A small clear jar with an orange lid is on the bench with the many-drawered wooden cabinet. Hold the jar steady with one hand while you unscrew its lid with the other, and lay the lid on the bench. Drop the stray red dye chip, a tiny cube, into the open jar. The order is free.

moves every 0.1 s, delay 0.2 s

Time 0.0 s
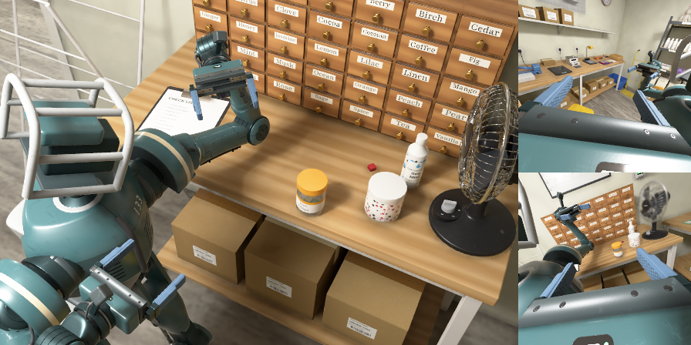C546 R453698383556511582582507443110e412762311 L482678462521508403403511480110e493746525

hold
R502502502 L502502500501500499500
R505506506 L505506501503500498500
R511512513 L510512503506501495500
R518519520 L516519505510502492500
R523525525500501499500 L522527506516503487500
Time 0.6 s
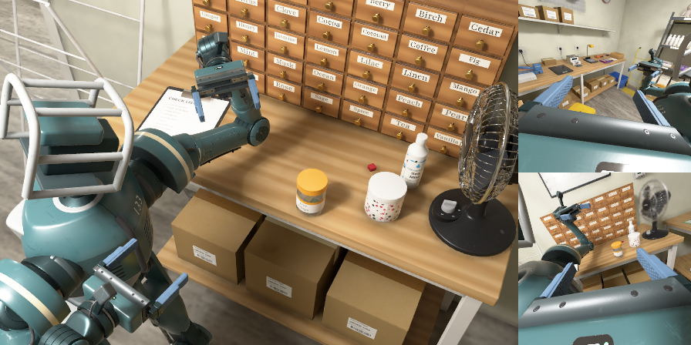C546 R454700385556511582582507443110e413762312 L484680462521510403403514480110e493746525

R526529529 L526533507522505482500
R527530530500501499500 L526534508525507480500e495502505
R528531531 L526534509526509479500e486497515
R528531531500501498500 L524532510526511480500e480492523
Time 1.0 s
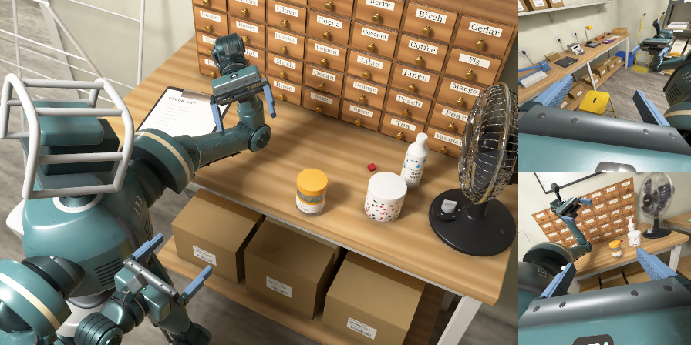C546 R465711396556510582582506443110e415770318 L493692465519531407408538494110e494749522

R528531531 L523531510527514481500e480486524
R528530530500501499500 L522529509526516482500e483482520
R529531530500501499500e503519530 L522528509526518482500e486479517
R528532531500501498500 L521528509525520484500e492480512
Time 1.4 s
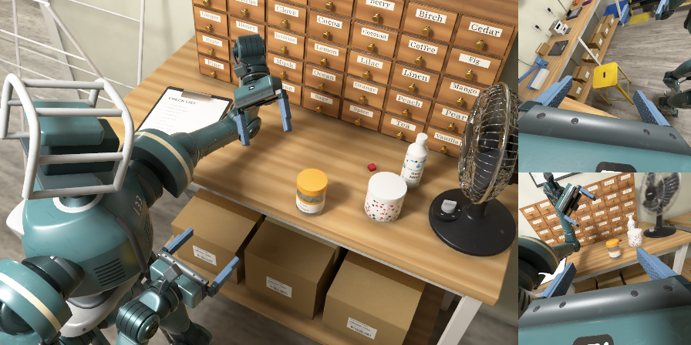C546 R477724410557509582582505442110e417779329 L504706469516560421424559529110e487747530

R528531531 L521527510525521486500e495479509
R529531530500501499500 L521527510525522488500
R528531530499501499500 L521527511524523490500
R528531530499501499500 L522528511523525492500
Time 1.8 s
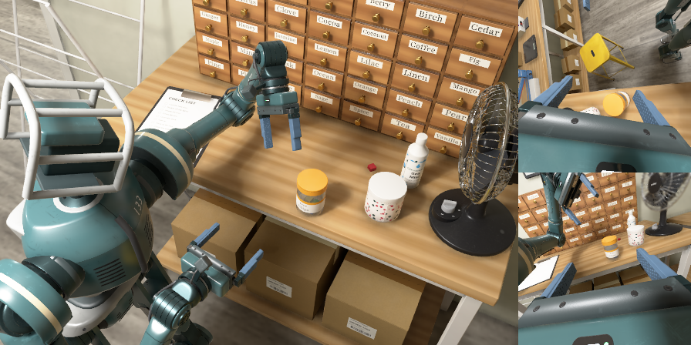C546 R489737423558507581581503442110e419786341 L513718473511582444453554570110e483738536

R528530530500501499500 L524528512523526493500
R528531530500501499500 L525529512522527495500
R528531530500501499500 L526530512521526497500
R527530529500501499500 L525528512518523499500
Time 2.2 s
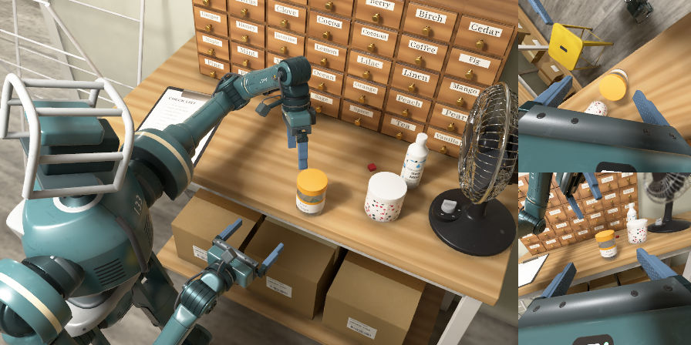C546 R501750437559506580581501441110e421790352 L523730478505596473490528596110e482725538

R525527526 L522524510514518500500
R520521520 L517518507509512501500
R513514513500501500500 L511512504506507501500
R507507506 L506506501503504500500
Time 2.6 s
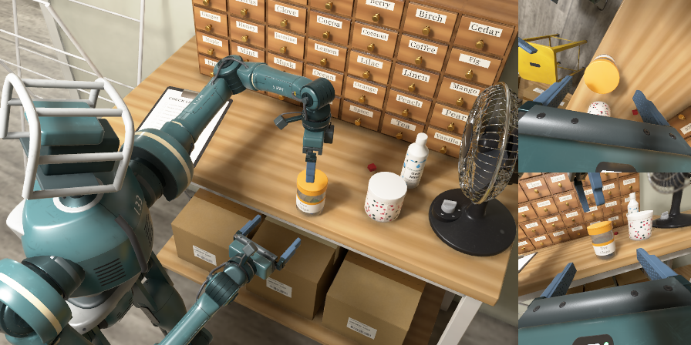C546 R510761448560506580580500440110e425789361 L532740482501600495518505598110e481709536

hold
hold
hold
L499503498
L498507496500500500494
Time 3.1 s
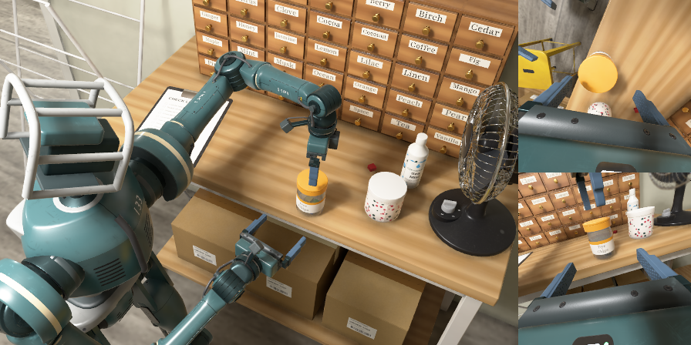C546 R514765451560505580580500440110e426789364 L535744483500600500525500597110e483705534

L497513493
L496518492
L497521494
L498522497
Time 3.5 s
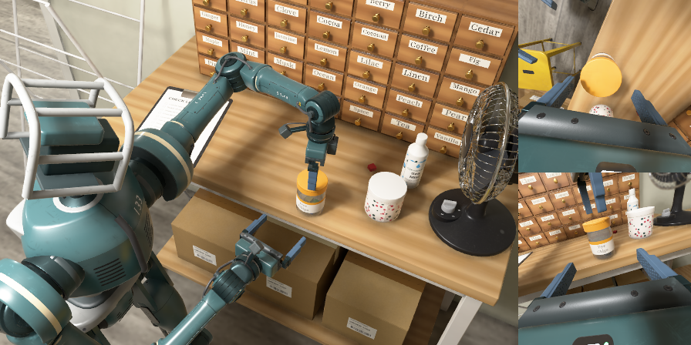C546 R514765451560506579580500439110e426789364 L535748481500600500525500597104e483705534

L500517499
L500511500
L500505500
hold
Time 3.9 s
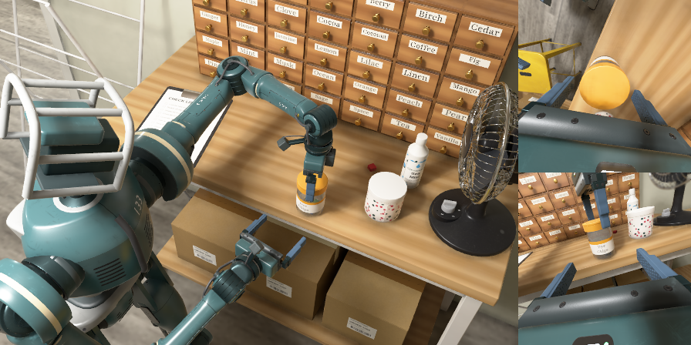C546 R514765451560506579580500439110e426789364 L534756480500600500525500597104e483709535

hold
hold
L499500500
L499500500500500499473
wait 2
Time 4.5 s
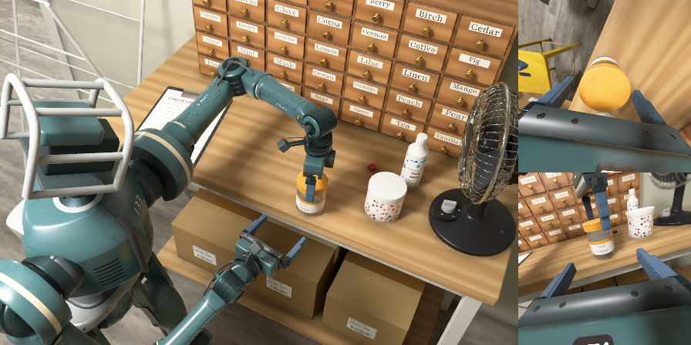C546 R514765451560506579580500439110e426789364 L534757480500600500525500597104e483710535

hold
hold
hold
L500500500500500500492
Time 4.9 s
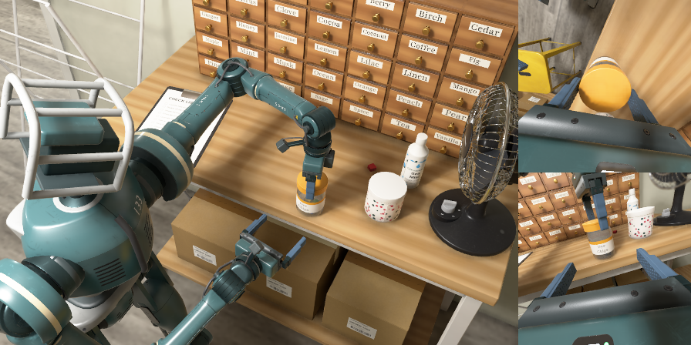C546 R514765451560506579580500439110e426789364 L534757480500600500525500597083e483710535

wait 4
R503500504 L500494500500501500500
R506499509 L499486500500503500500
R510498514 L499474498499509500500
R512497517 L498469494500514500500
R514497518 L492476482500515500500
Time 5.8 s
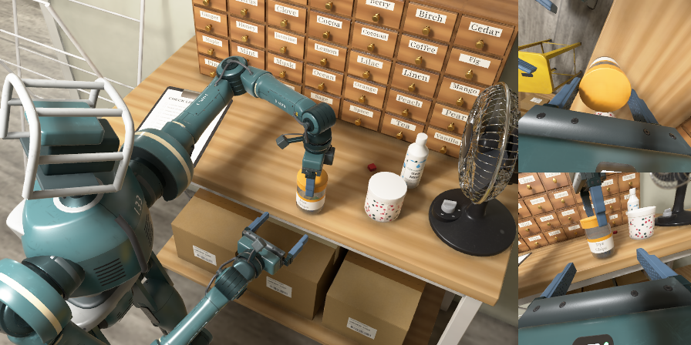C546 R516765454560506580580500440110e428788365 L533753480500600500529500596083e483709535

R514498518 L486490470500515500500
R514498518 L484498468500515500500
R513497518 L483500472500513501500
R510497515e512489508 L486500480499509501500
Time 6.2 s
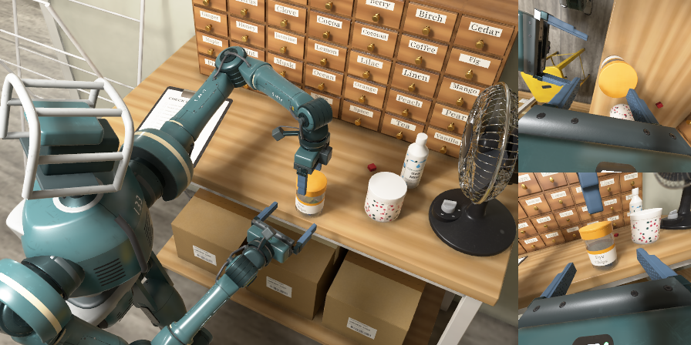C546 R521764461560506580580500440110e433784372 L530745473501600500547500588084e484699531

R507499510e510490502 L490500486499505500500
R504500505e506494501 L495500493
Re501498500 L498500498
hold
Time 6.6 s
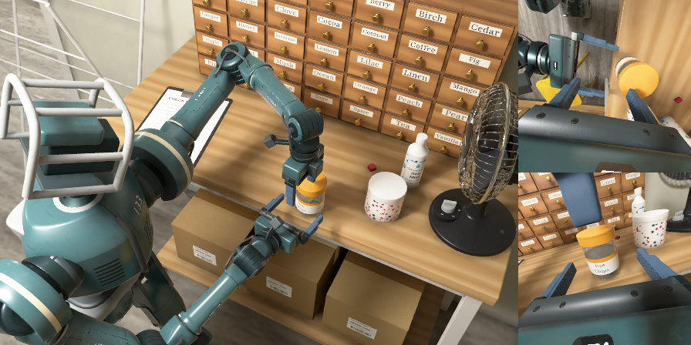C546 R526763467560506580580500440110e438780376 L524745463500600500560500580081e485694528

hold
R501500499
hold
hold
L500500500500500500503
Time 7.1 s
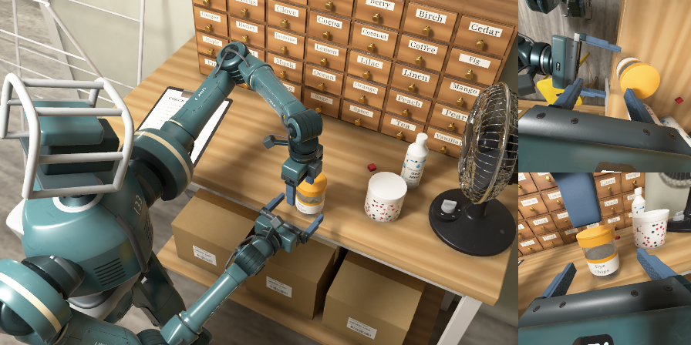C546 R526763467560506579580500439110e439779376 L524745463500600500559500580075e485694528

L501498501500500500528
L502494504
L505488510
L509482517
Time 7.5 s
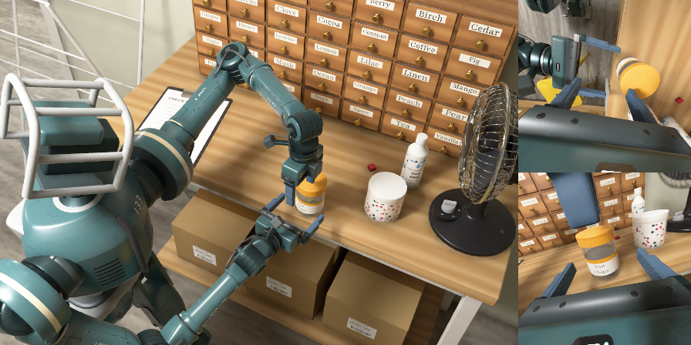C546 R526763467560506579580500439110e439779376 L524745463500600500559500580081e485694528

L513486523
L515501526
L514517525
L512528520
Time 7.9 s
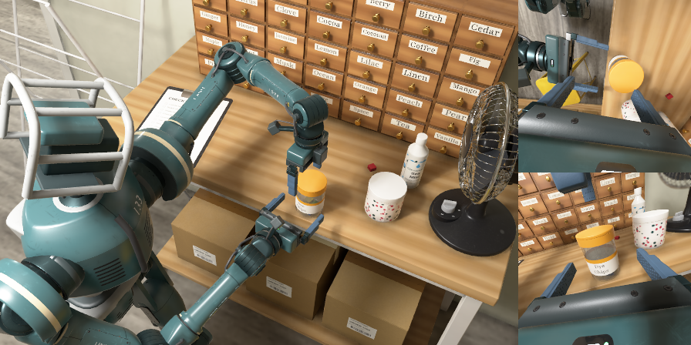C546 R526763467560506579580500439110e439779376 L527739470500600500560500580103e483695530

L508531514
L504529508
L502524503
L500518501
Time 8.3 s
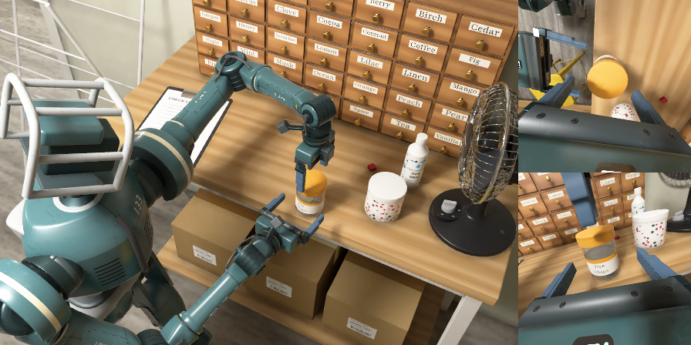C546 R526763467560506579580500439110e439779376 L533749478500600500559501580103e483706534

L500511500
L500505500
hold
hold
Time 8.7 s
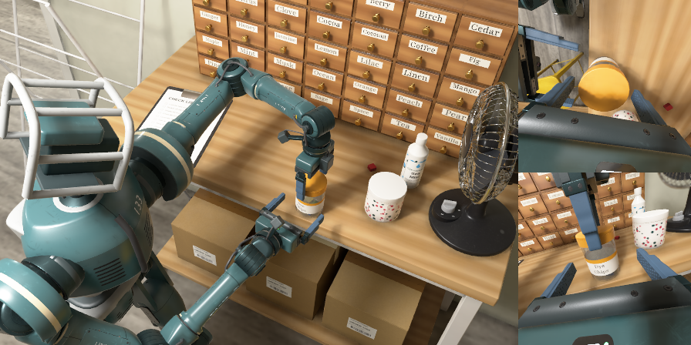C546 R526763467560506579580500439110e439779376 L533757479500600500559500580103e483710535

hold
L500499499
L500500499500500500474
L500500499
hold
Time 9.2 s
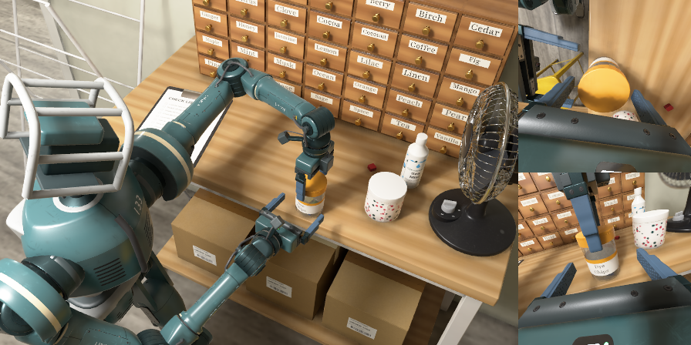C546 R526763467560506579580500439110e439779376 L533757479500600500559500580103e483710535

hold
hold
hold
hold
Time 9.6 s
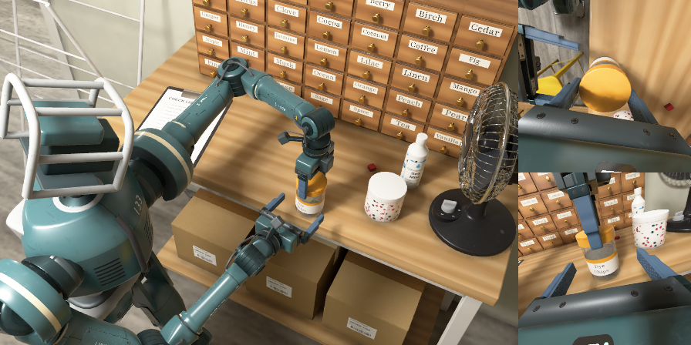C546 R526763467560506579580500439110e439779376 L533757479500600500559500580082e483710535

L500500500500500500493
L500500500500500500504
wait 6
L500494500
L500486500
L499475498
L497469494
L493476482
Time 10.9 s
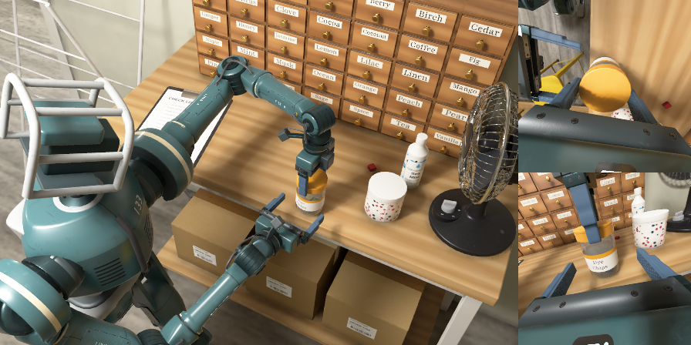C546 R526763467560506579580500439110e439779376 L533753479500600500559500580082e483709535

L487489472
L484498469
L483500473
L486500480
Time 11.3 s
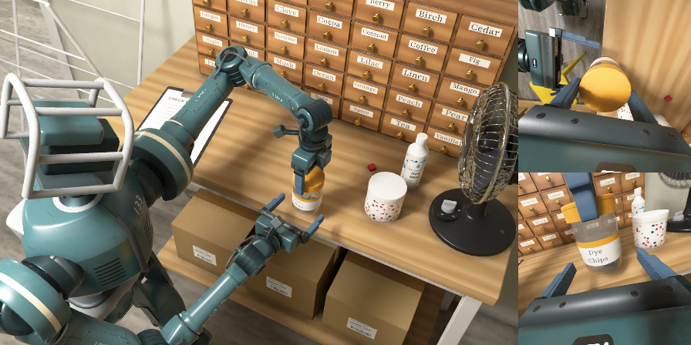C546 R526763467560506579580500439110e439779376 L530745472500600500559500580082e484698531

R499500500 L490500486
L495500493
hold
hold
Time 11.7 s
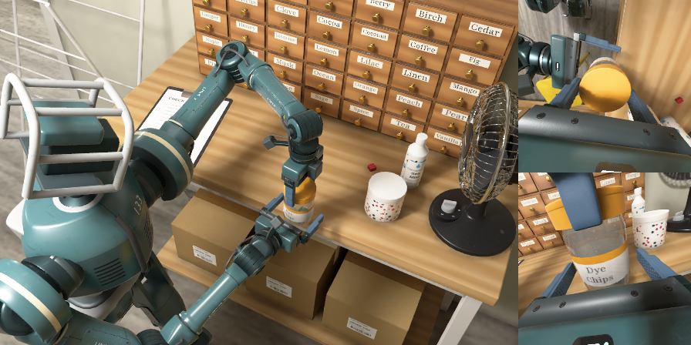C546 R526763467560506579580500439110e439779376 L523745462500600500559500580082e485693527

R500500500500500500460
L500499500
hold
hold
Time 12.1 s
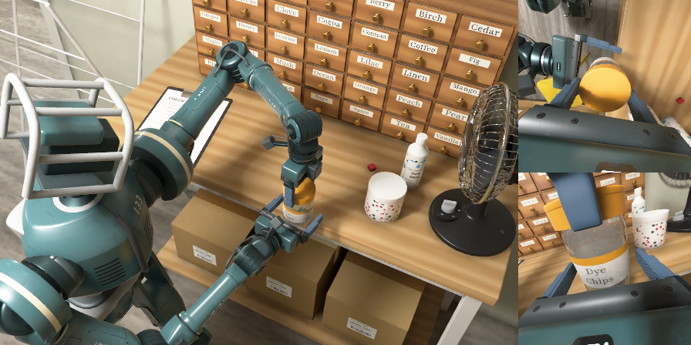C546 R526763467560506579580500439102e438779376 L523745462500600500559500580082e485693527

L500500500
hold
hold
hold
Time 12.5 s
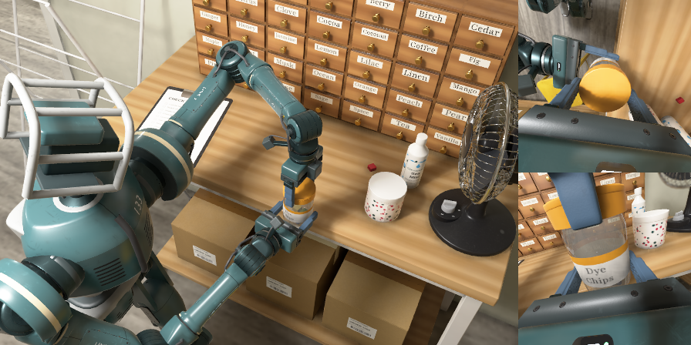C546 R526763467560506579580500439075e438779376 L523745462500600500560500580082e485693527

R500500500500500500493 L500500500500499500500
R500500500500500500504 L500500500500492500500
L500500500500483500500e500500500
R501500500 L500500500500472500500
L500500500500463500500
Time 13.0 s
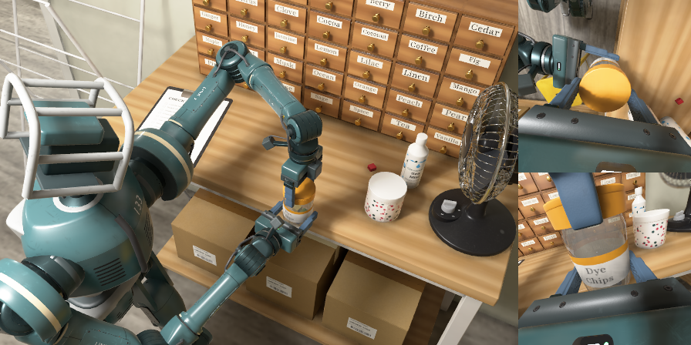C546 R526763467560506580580500440075e439779375 L523745462500600500556500583082e485692527

L500499500500455500500
L499499499500450500500
L499499499500448500500
L499500499499447500500
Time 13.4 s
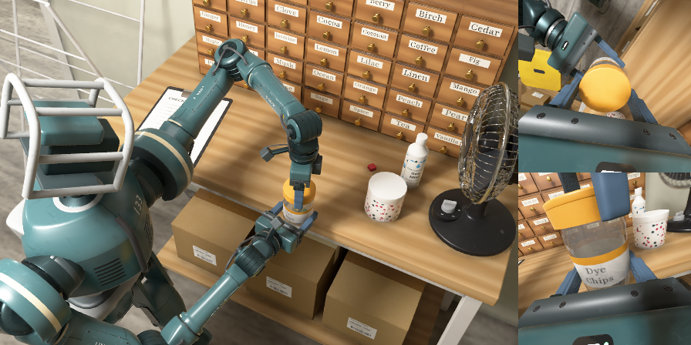C546 R526763467560505580580500440075e439779375 L524745463500600500508500600082e484690527

L500500499499447500500
L500499499499447500500
L500499499499446500500
L500499498499447500500
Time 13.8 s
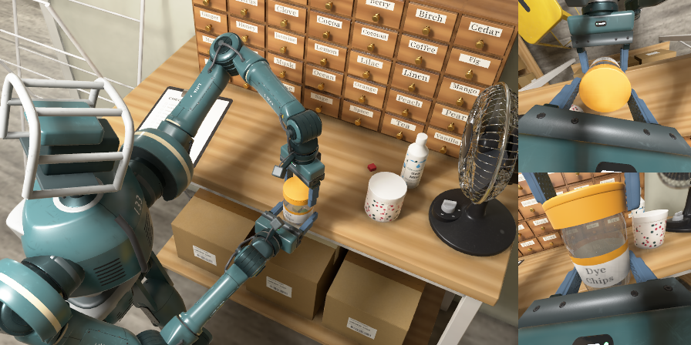C546 R526763467561505579579500439075e438779375 L523745463500600501435500576082e481684524

L500499498499448500500
L500499498499447500500
L500499498499447499500
L501499498499447499500e494490494
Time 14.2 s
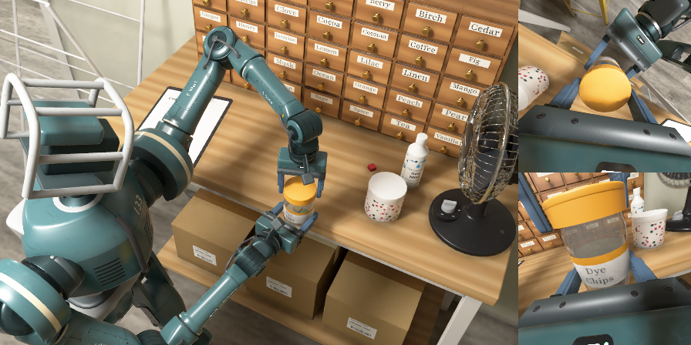C546 R527763467561505579579501439075e439779375 L523745463500600501400499507082e478678521

L501499498499447499500e496494497
L502499499499447499500e497496498
L501499499499447499500e499500501
L502499499499447499500e500502503
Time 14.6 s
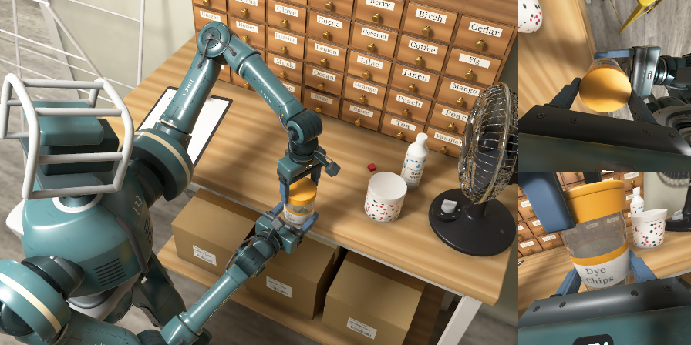C546 R527763467561505579579501439075e439779376 L523745463499600501425500434082e476672517

L502499499499447499500e500501501
L502499499500447499500e500500500
L502499499500447499500e500501501
L502499499500447499500e500502502
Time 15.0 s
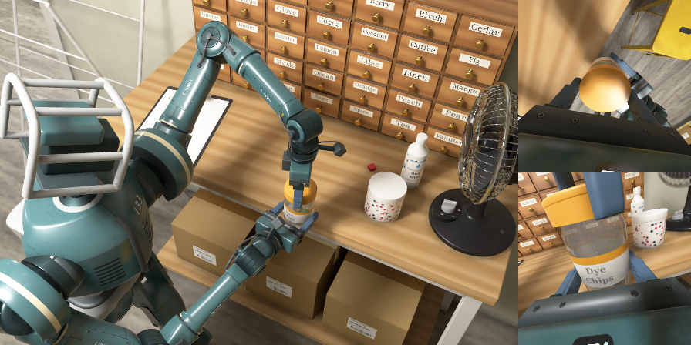C546 R527763467561506579579501439075e439779376 L523745463499600500494500400082e475672518

L502499500500446499500e500501501
L502499500500447499500e500500500
L502499500500454499500e498496498
L502499500500462499500e499499500
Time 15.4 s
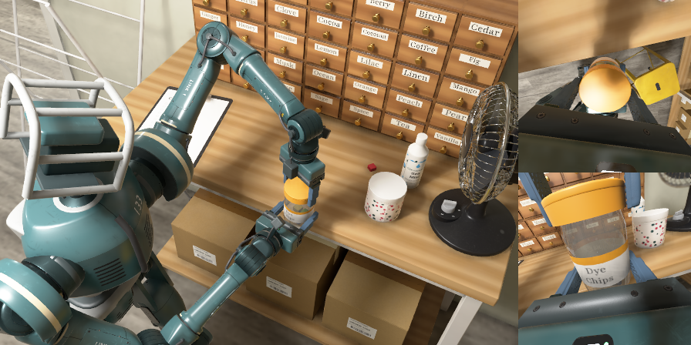C546 R527763467561506579579501439075e439779376 L523745462499600500567501426082e475673518

L501497500501478499500
L500495500
L500495500500499500500
hold
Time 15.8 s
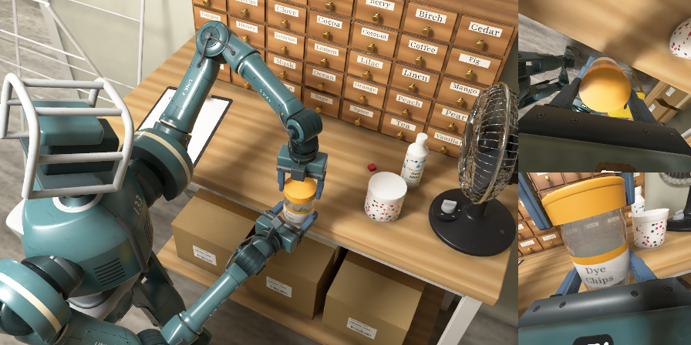C546 R526763467560506579580500439075e439779376 L523744462500600500596500471082e475672517

hold
hold
L500494500500502500500
L501488501500503500500e499502503
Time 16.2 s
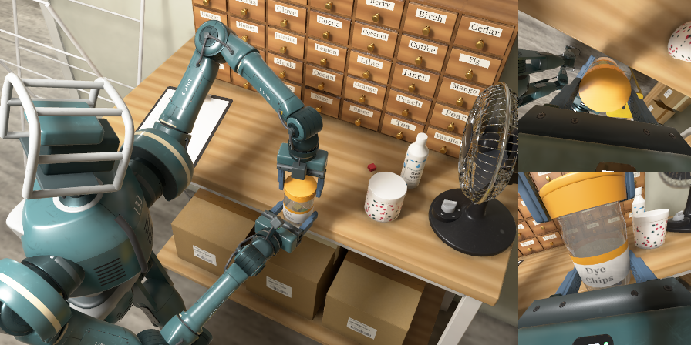C546 R526763467560506580580500440075e439779376 L523743462500600500596500472082e474671517

L507484507500506500500
L515484516500510500500
L525489526500513500500
L532497534500516500500
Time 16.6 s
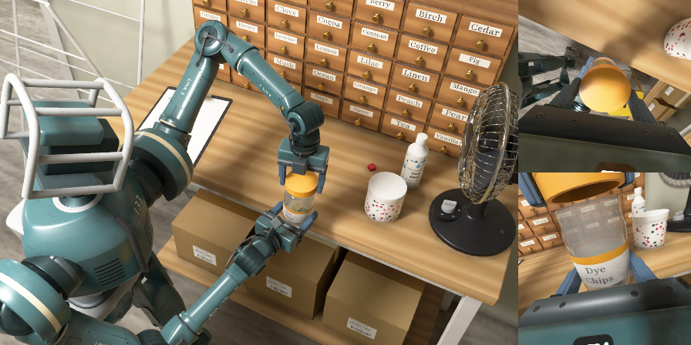C546 R526763467560506579580500439075e439779376 L525739464500600500594500467082e474672519

L534507537501519500500
L533516535501522500500
L528528529501523499500
L523538524500523499500
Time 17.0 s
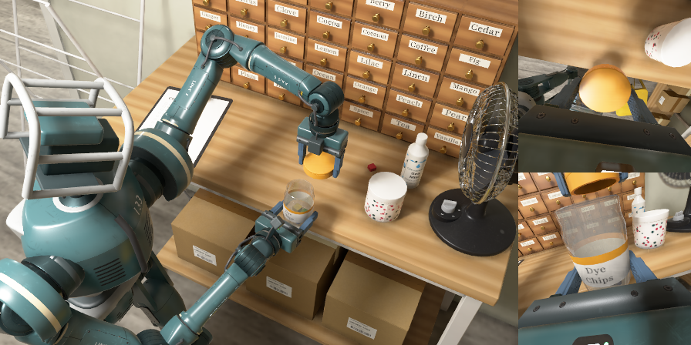C546 R526763467560506579580500439075e439779376 L537737477500600500584500446082e478679523

L520544521500522500500
L519545520500521500500
L519544520501520499500
L518543519500518499500
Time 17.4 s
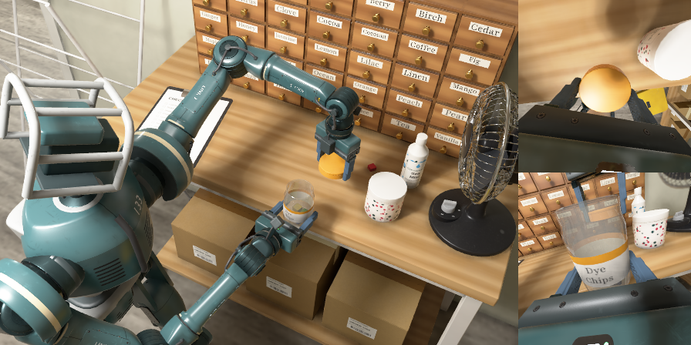C546 R526763467560506579580500439075e439779376 L548751488499600500561500421082e484689526

L515538516500515499500
L512533513500512499500
L507527507500508500500
L503522503500505500500
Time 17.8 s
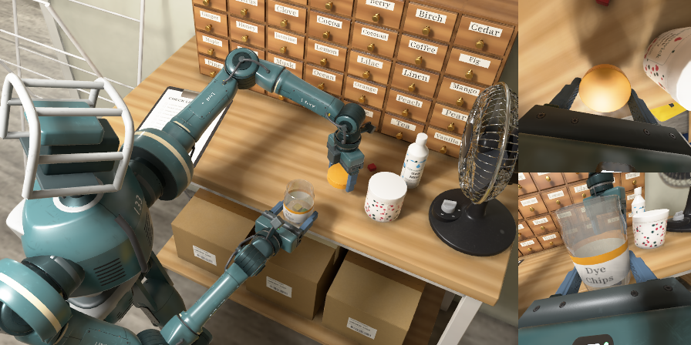C546 R526763467560506579580500439075e439779376 L556770496500600500538500408082e489698526

L501515500500503499500
L500510500500502499500
hold
hold
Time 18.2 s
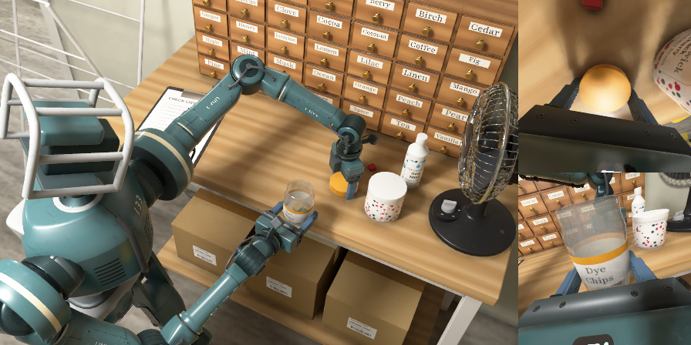C546 R526763467560506579580500439075e439779376 L558780498500600500530500404082e492702526

L499505500500500501500
hold
hold
L501500500500500500500
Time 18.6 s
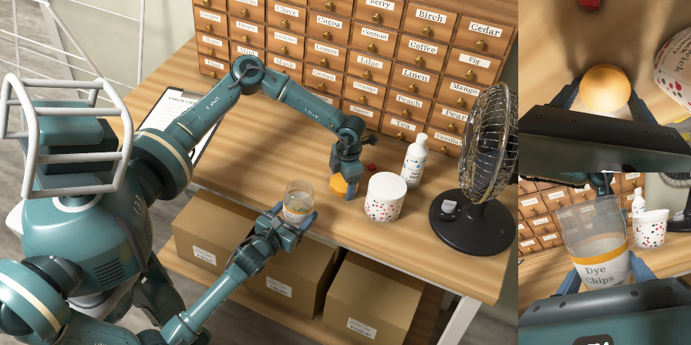C546 R526763467560505579580500439075e439779376 L558780498500600500528500404082e492701525

hold
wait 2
L499501500500500500514
hold
hold
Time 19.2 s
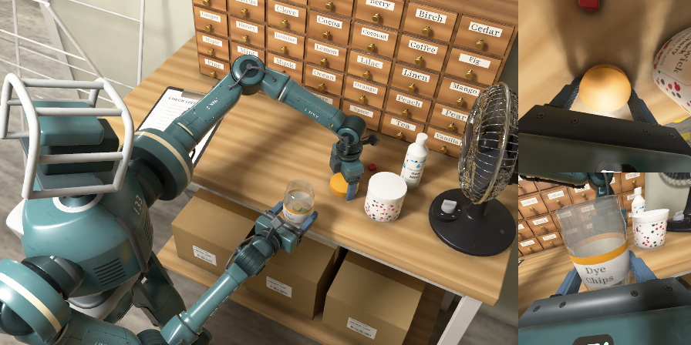C546 R526763467560506579580500439075e439779376 L558780498501600500528500404082e492701525

hold
L500500501
L500497501
L499492500500499500460
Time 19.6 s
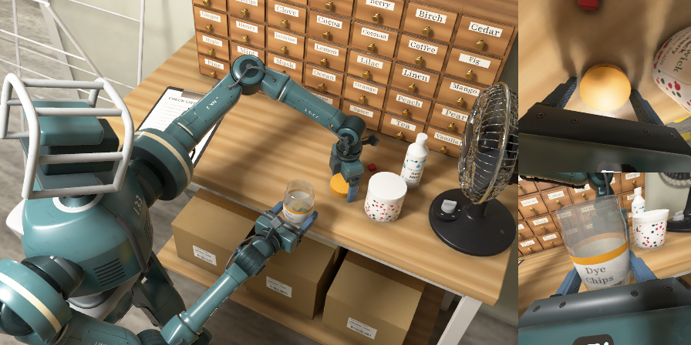C546 R526763467560506579580500439075e439779376 L558780497501600500528500404096e492701525

L500480500500499499460
L503467502501500496460
L508456505503501490460
L512451508505501485463
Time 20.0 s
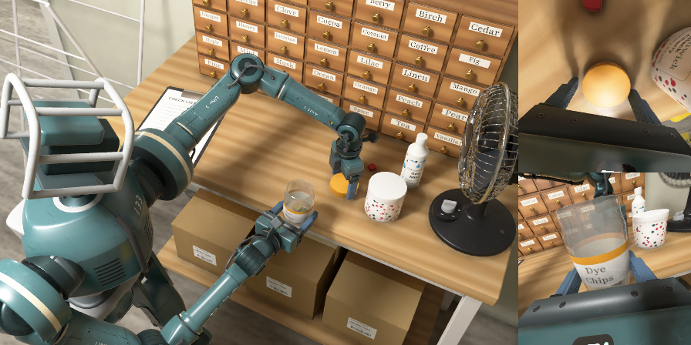C546 R526763467560506580580500440075e439779376 L558776498501600500529500404086e490700526

L521456516506500480500
L532466526507500475500
L537491530508500474500
L536516529508501475500e494520513
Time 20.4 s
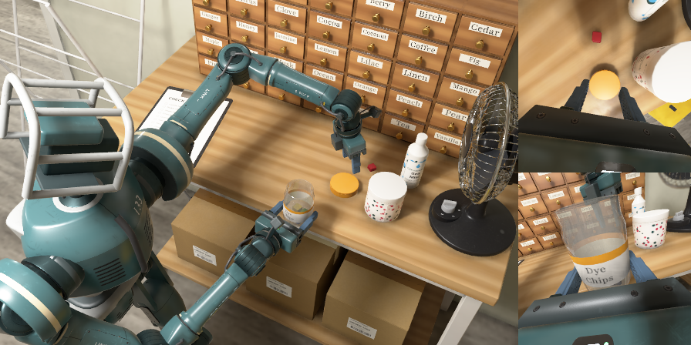C546 R526763467560505580580500440075e439779376 L563756502522597506528500404050e483695530

L528533522507501478500
L519539514506501481500
L510533507504501487500
L505523502502500493500
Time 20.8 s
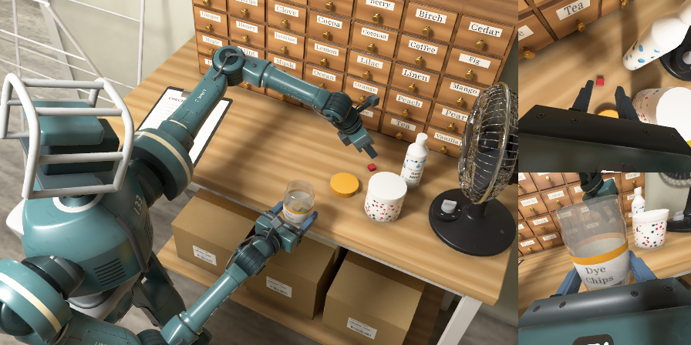C546 R526763467560506579580500439075e439779376 L578759514555582516527500404040e480702535

L502512501501500497500
hold
hold
hold
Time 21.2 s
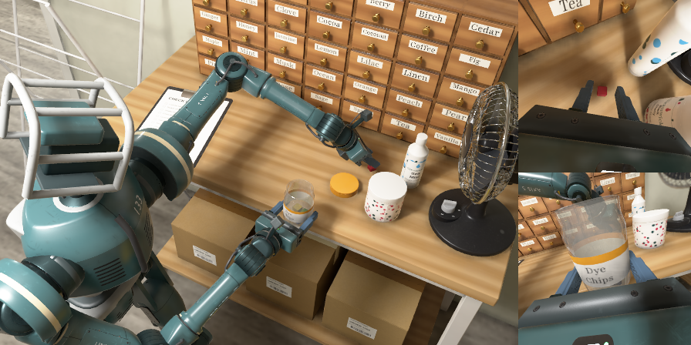C546 R526763467560506579580500439075e439779376 L581770516566573518527500404040e480707537

L501504500
L502509500
L503513501
L503515501
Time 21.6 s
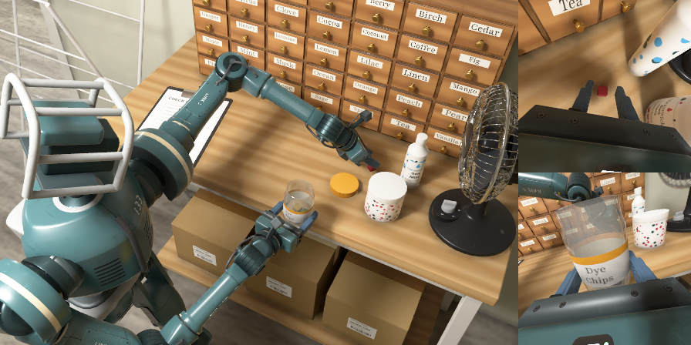C546 R526763467560506579580500439075e439779376 L581770516566573518527500404040e480708537

L503513500
L502510501
L501505500
hold
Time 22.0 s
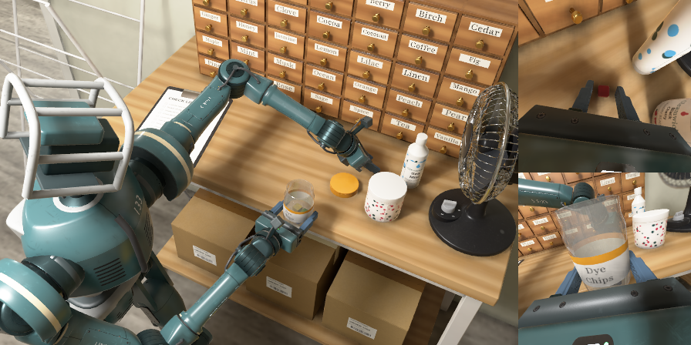C546 R526763467560506579580500439075e439779376 L582776516565573518527500404040e482714537

hold
L500500500500500500473
hold
hold
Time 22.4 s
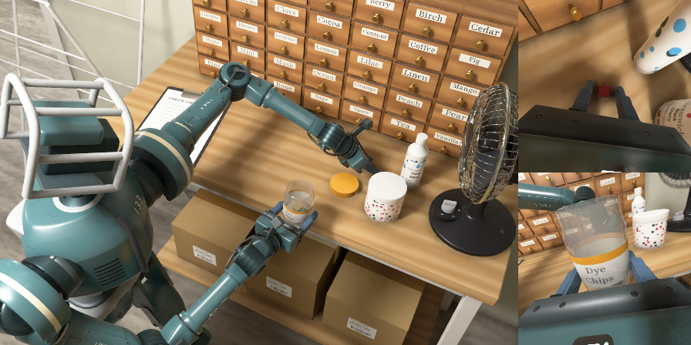C546 R526763467560506579580500439075e439779376 L583777516566573518527500404040e482715537

hold
hold
hold
hold
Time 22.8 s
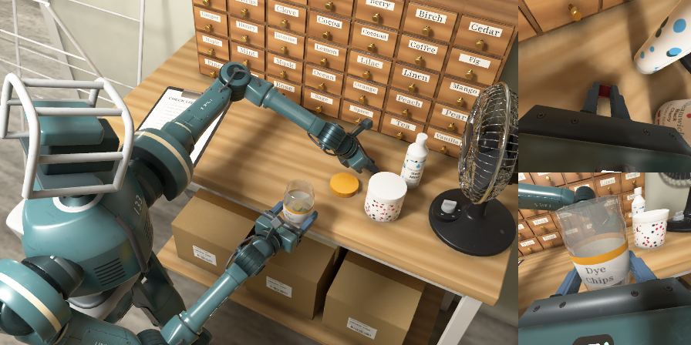C546 R526763467560506579580500439075e439779376 L583777516566573518527500404020e482716537

L500500500500500500490
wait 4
L500495500
L499487498500501500500
L494477493500502501500
L487470487500503502500
L478469479500505502500
L471472473500506502500
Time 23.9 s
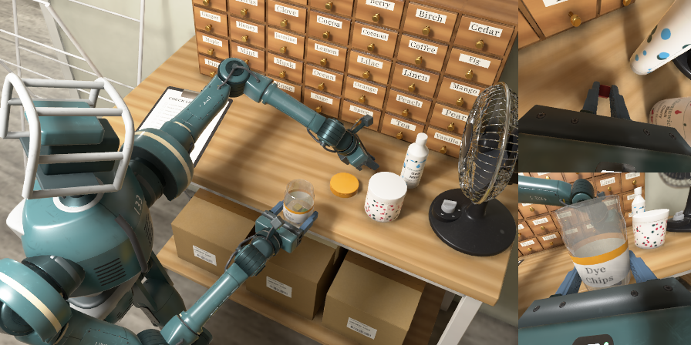C546 R526763467560506579580500439075e439779376 L582772515566573517525500403020e481710537

L469474471499506503500e483467496
L468474470499507503500
L468475469500507503500
L468474469500507503500
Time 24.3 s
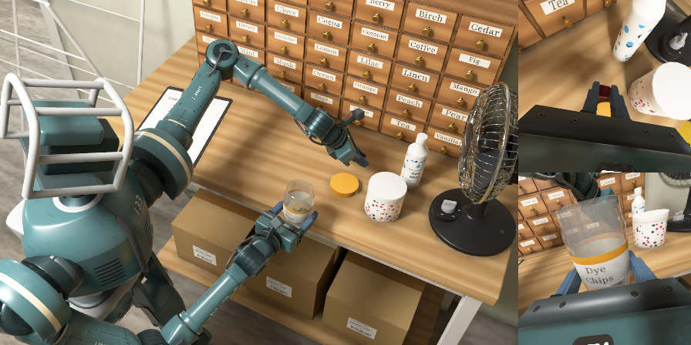C546 R526763467560506580580500440075e439779376 L570760504564575512517501402020e474695536

L468473469500508503500
L468474469499508503500
L469474469499508503500
L469474469499508502500
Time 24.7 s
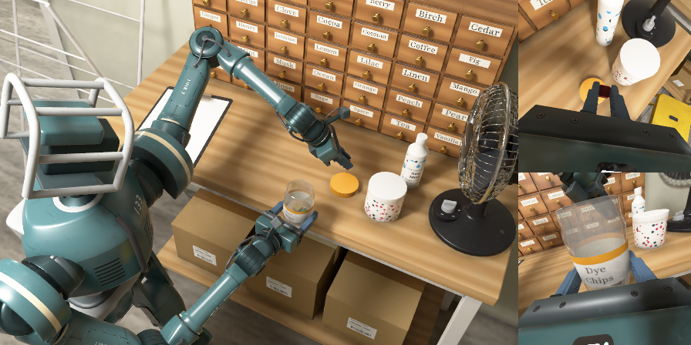C546 R526763467560506580580500440075e439779376 L556748491562578505507501400020e466686535

L468475468500507502500e486488496
L468478469500507502500e488488495
L469487469499506502500
L470495471499505501500
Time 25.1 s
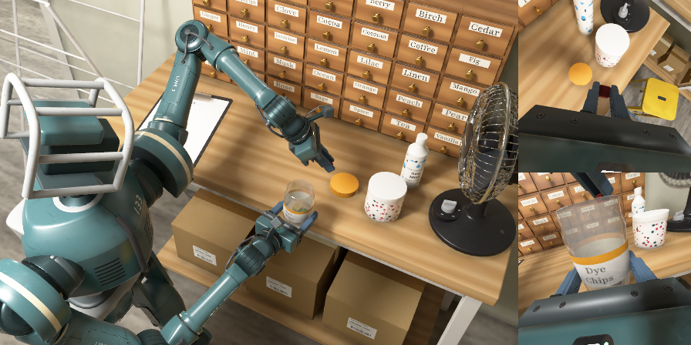C546 R526763467560506579580500439075e439779376 L542737478560580498496501400020e459681534

L474503475
L479506479500502501500
L486509486
L493509493499501500500
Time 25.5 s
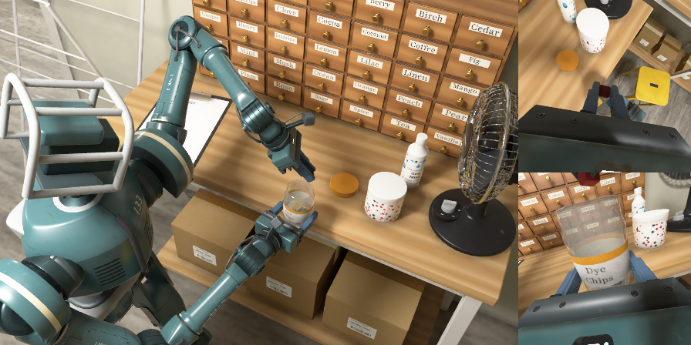C546 R526763467560506579580500439075e439779376 L529735466559581494489500401020e457677532

L497506497
hold
hold
hold
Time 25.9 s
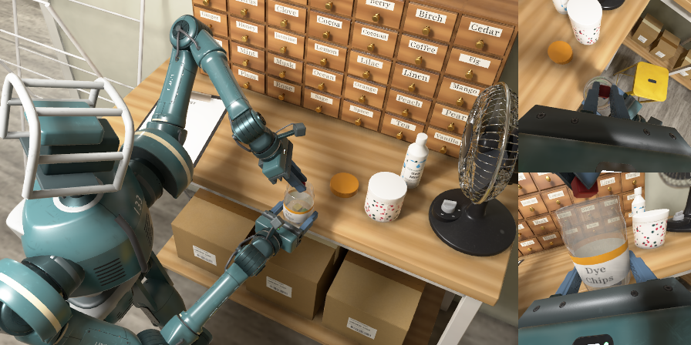C546 R526763467560506579580500439075e439779376 L525738462558581493488500401020e458676530

L500500500500500500540
L500500500500500500540
L500500500500500500540
L500500500500500500540
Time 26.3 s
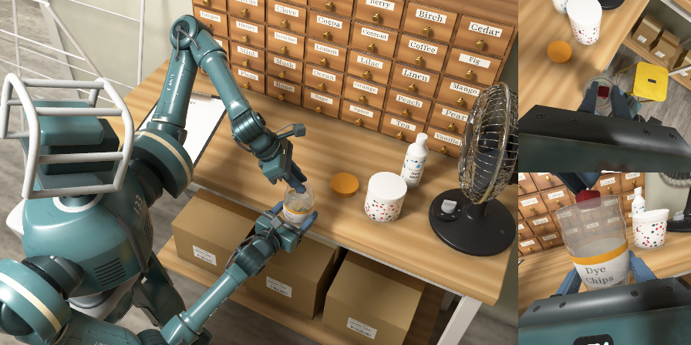C546 R526763467560506579580500439075e439779376 L525738462558581492488500401029e458676530

L500500500500500500540
L500500500500500500540
L500500500500500500540
L500500500500500500532
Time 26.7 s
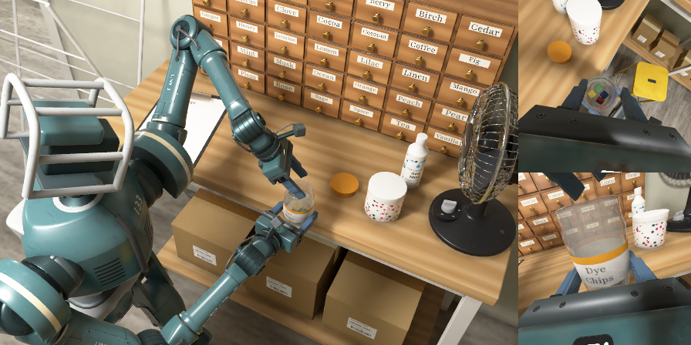C546 R526763467560506579580500439075e439779376 L525738462558581492488500401065e458676530

hold
hold
hold
hold
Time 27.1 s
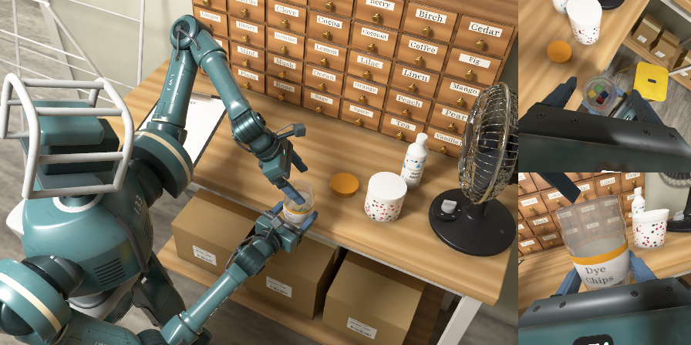C546 R526763467560506579580500439075e439779376 L525738462558581492488500401100e458676530

L500501500
L500504500
L500508501
L500513501
L500516501
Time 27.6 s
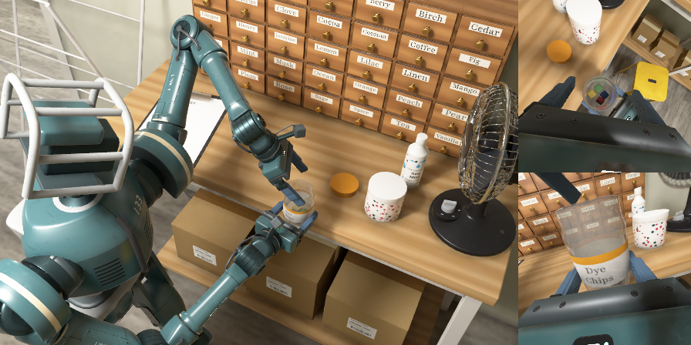C546 R526763467560506579580500439075e439779376 L525739462558581492488500401101e458676530

L499518501
L499517501
L500514501e506499497
L500510500e504498497
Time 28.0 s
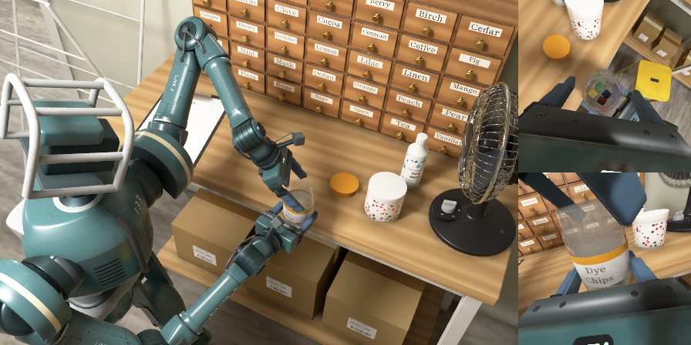C546 R526763467560506579580500439075e439779376 L525746463558581492487500401101e461677531

L499506500e502500499
hold
hold
hold
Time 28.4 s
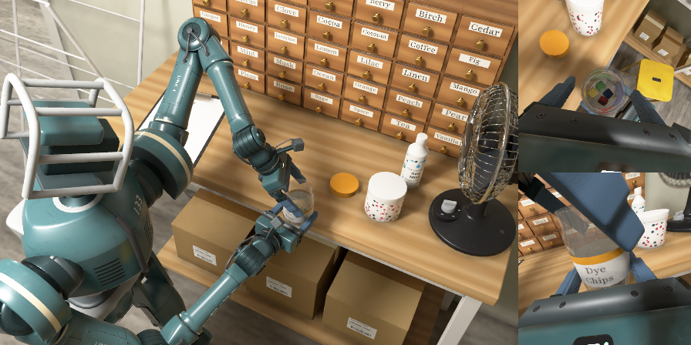C546 R526763467560506579580500439075e439779376 L525750463558581492487500401101e463677530

L500499500500500500469
hold
hold
hold
hold
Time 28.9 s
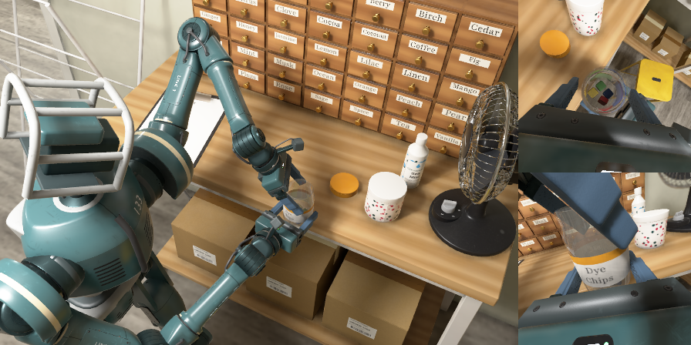C546 R526763467560506579580500439075e439779376 L525750463558581492487500401086e462677530

hold
hold
L500500500500500500496
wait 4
R500500500500500500526
hold
hold
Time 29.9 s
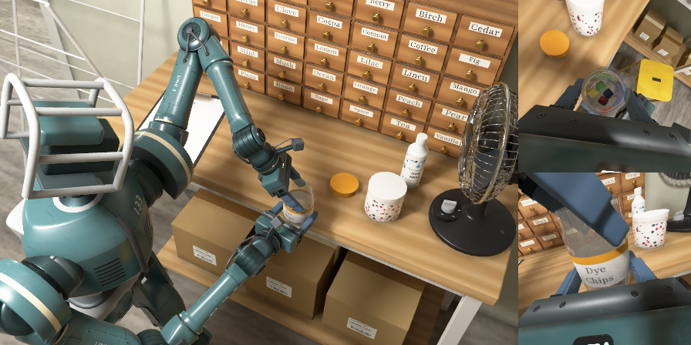C546 R526763467560506579580500439075e439779376 L525750463558581492487500401073e462677530

hold
hold
hold
R498500498500500500509 L502500502
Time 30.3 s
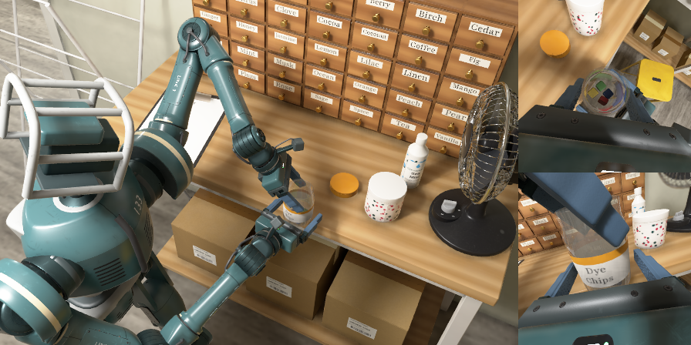C546 R526763467560506579580500439101e439779376 L525750463558581492487500401073e462677530

R496500495 L505499507
R492499489 L510498515
R488498485 L516499523501499500500
R486499482 L520501531501494500500
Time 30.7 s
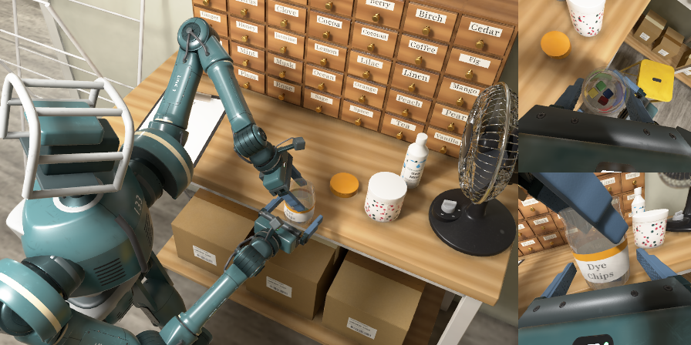C546 R526763466560506579580500439110e438780375 L526750464558581492488500401073e462678531

R486499481 L520506537500485500500
R488499484 L517512534500484500500e502499499
R491499488 L511519524500490500500e507502498
R495500492 L506521513501495500500
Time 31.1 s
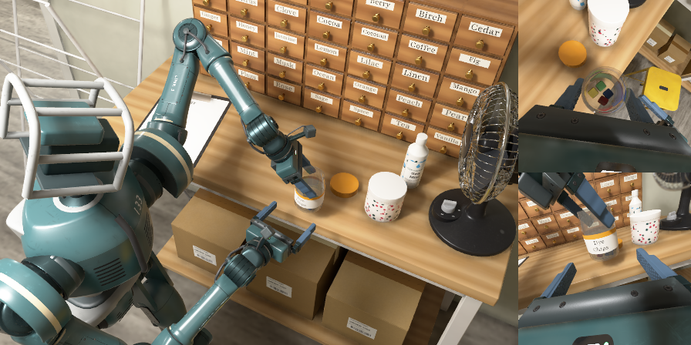C546 R520762459561506579580500439110e433784369 L534750477558581498498500400073e459680534

R498500497 L502519504
L500515501
L499511500
L499507500
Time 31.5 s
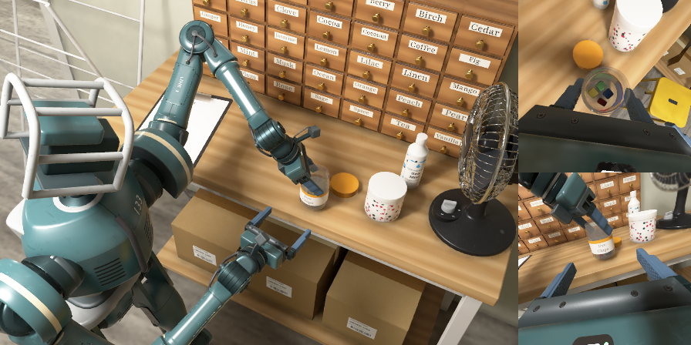C546 R517762455560506579580500439110e431786366 L537759483558581505508500400073e462682534

hold
hold
hold
R500500500 L500502499499500500514
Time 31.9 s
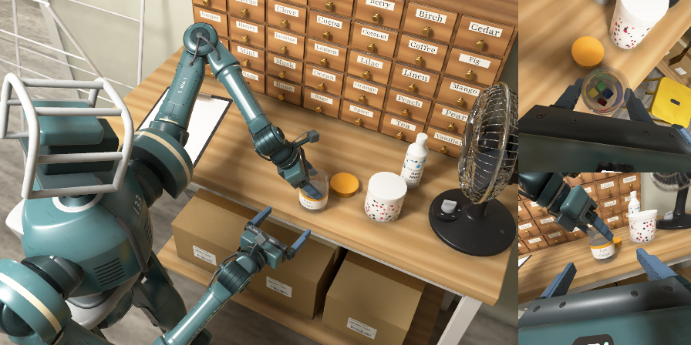C546 R517762455560506579580500439110e431786366 L537761484558581505508500400073e464684534

hold
L501500500
hold
L498497500501500500513
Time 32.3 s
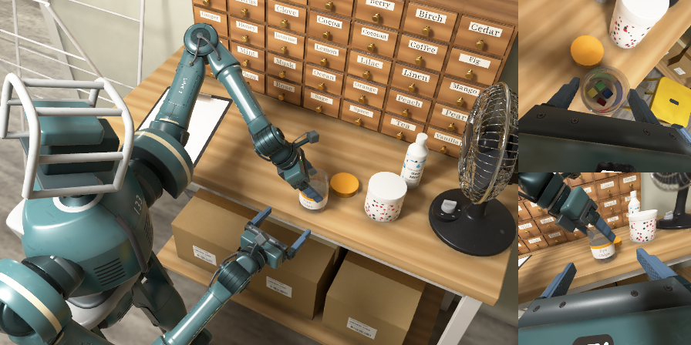C546 R517762455560506580580500440110e431786366 L537762483558581504508499400087e464684534

L495493500
L490484499500500500514
L484472498
L481464498
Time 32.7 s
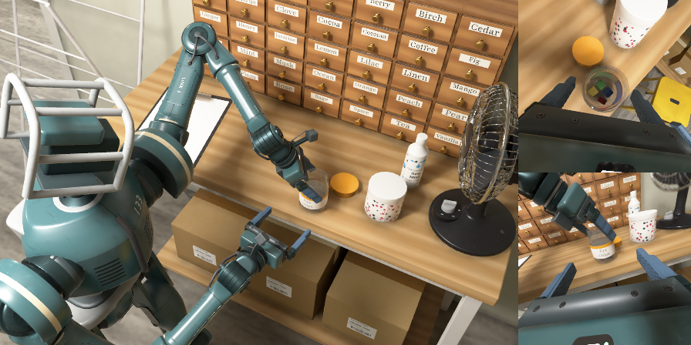C546 R517762455560506580580500440110e431786366 L535760483558581505508500400104e463683534

L481462499e469497505
L485468499e477505508
L491479499e487506506
L496489499e494505504
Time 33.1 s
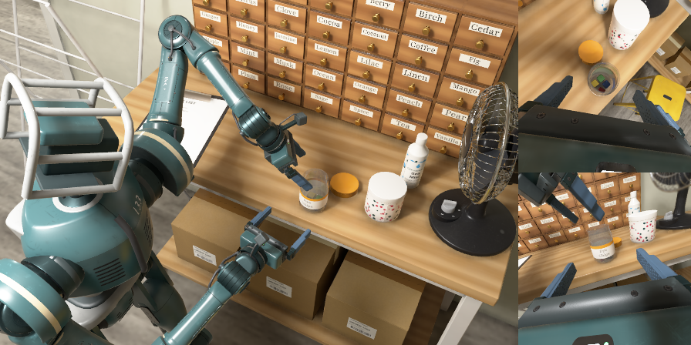C546 R517762455560505580580500440110e431786366 L527745483559581505508500400110e450678534

L498495500
hold
hold
hold
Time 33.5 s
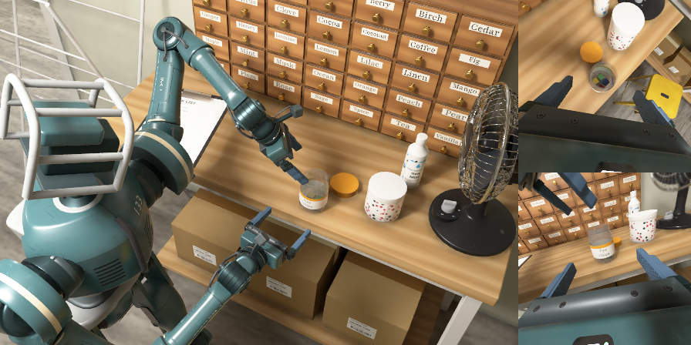C546 R517762455560506580580500440110e431786366 L525740483558581505508500400110e446681536

hold
hold
hold
hold
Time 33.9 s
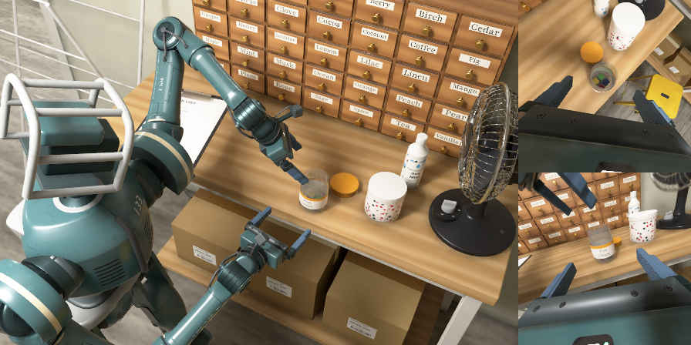C546 R517762455560506580580500440110e431786366 L526740483558581505508500400110e446681536

hold
hold
hold
hold
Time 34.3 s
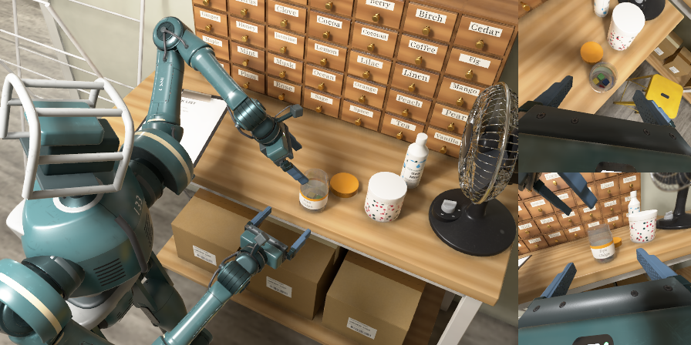C546 R517762455560506580580500440110e431786366 L526740483558581505508500400110e446681536

done
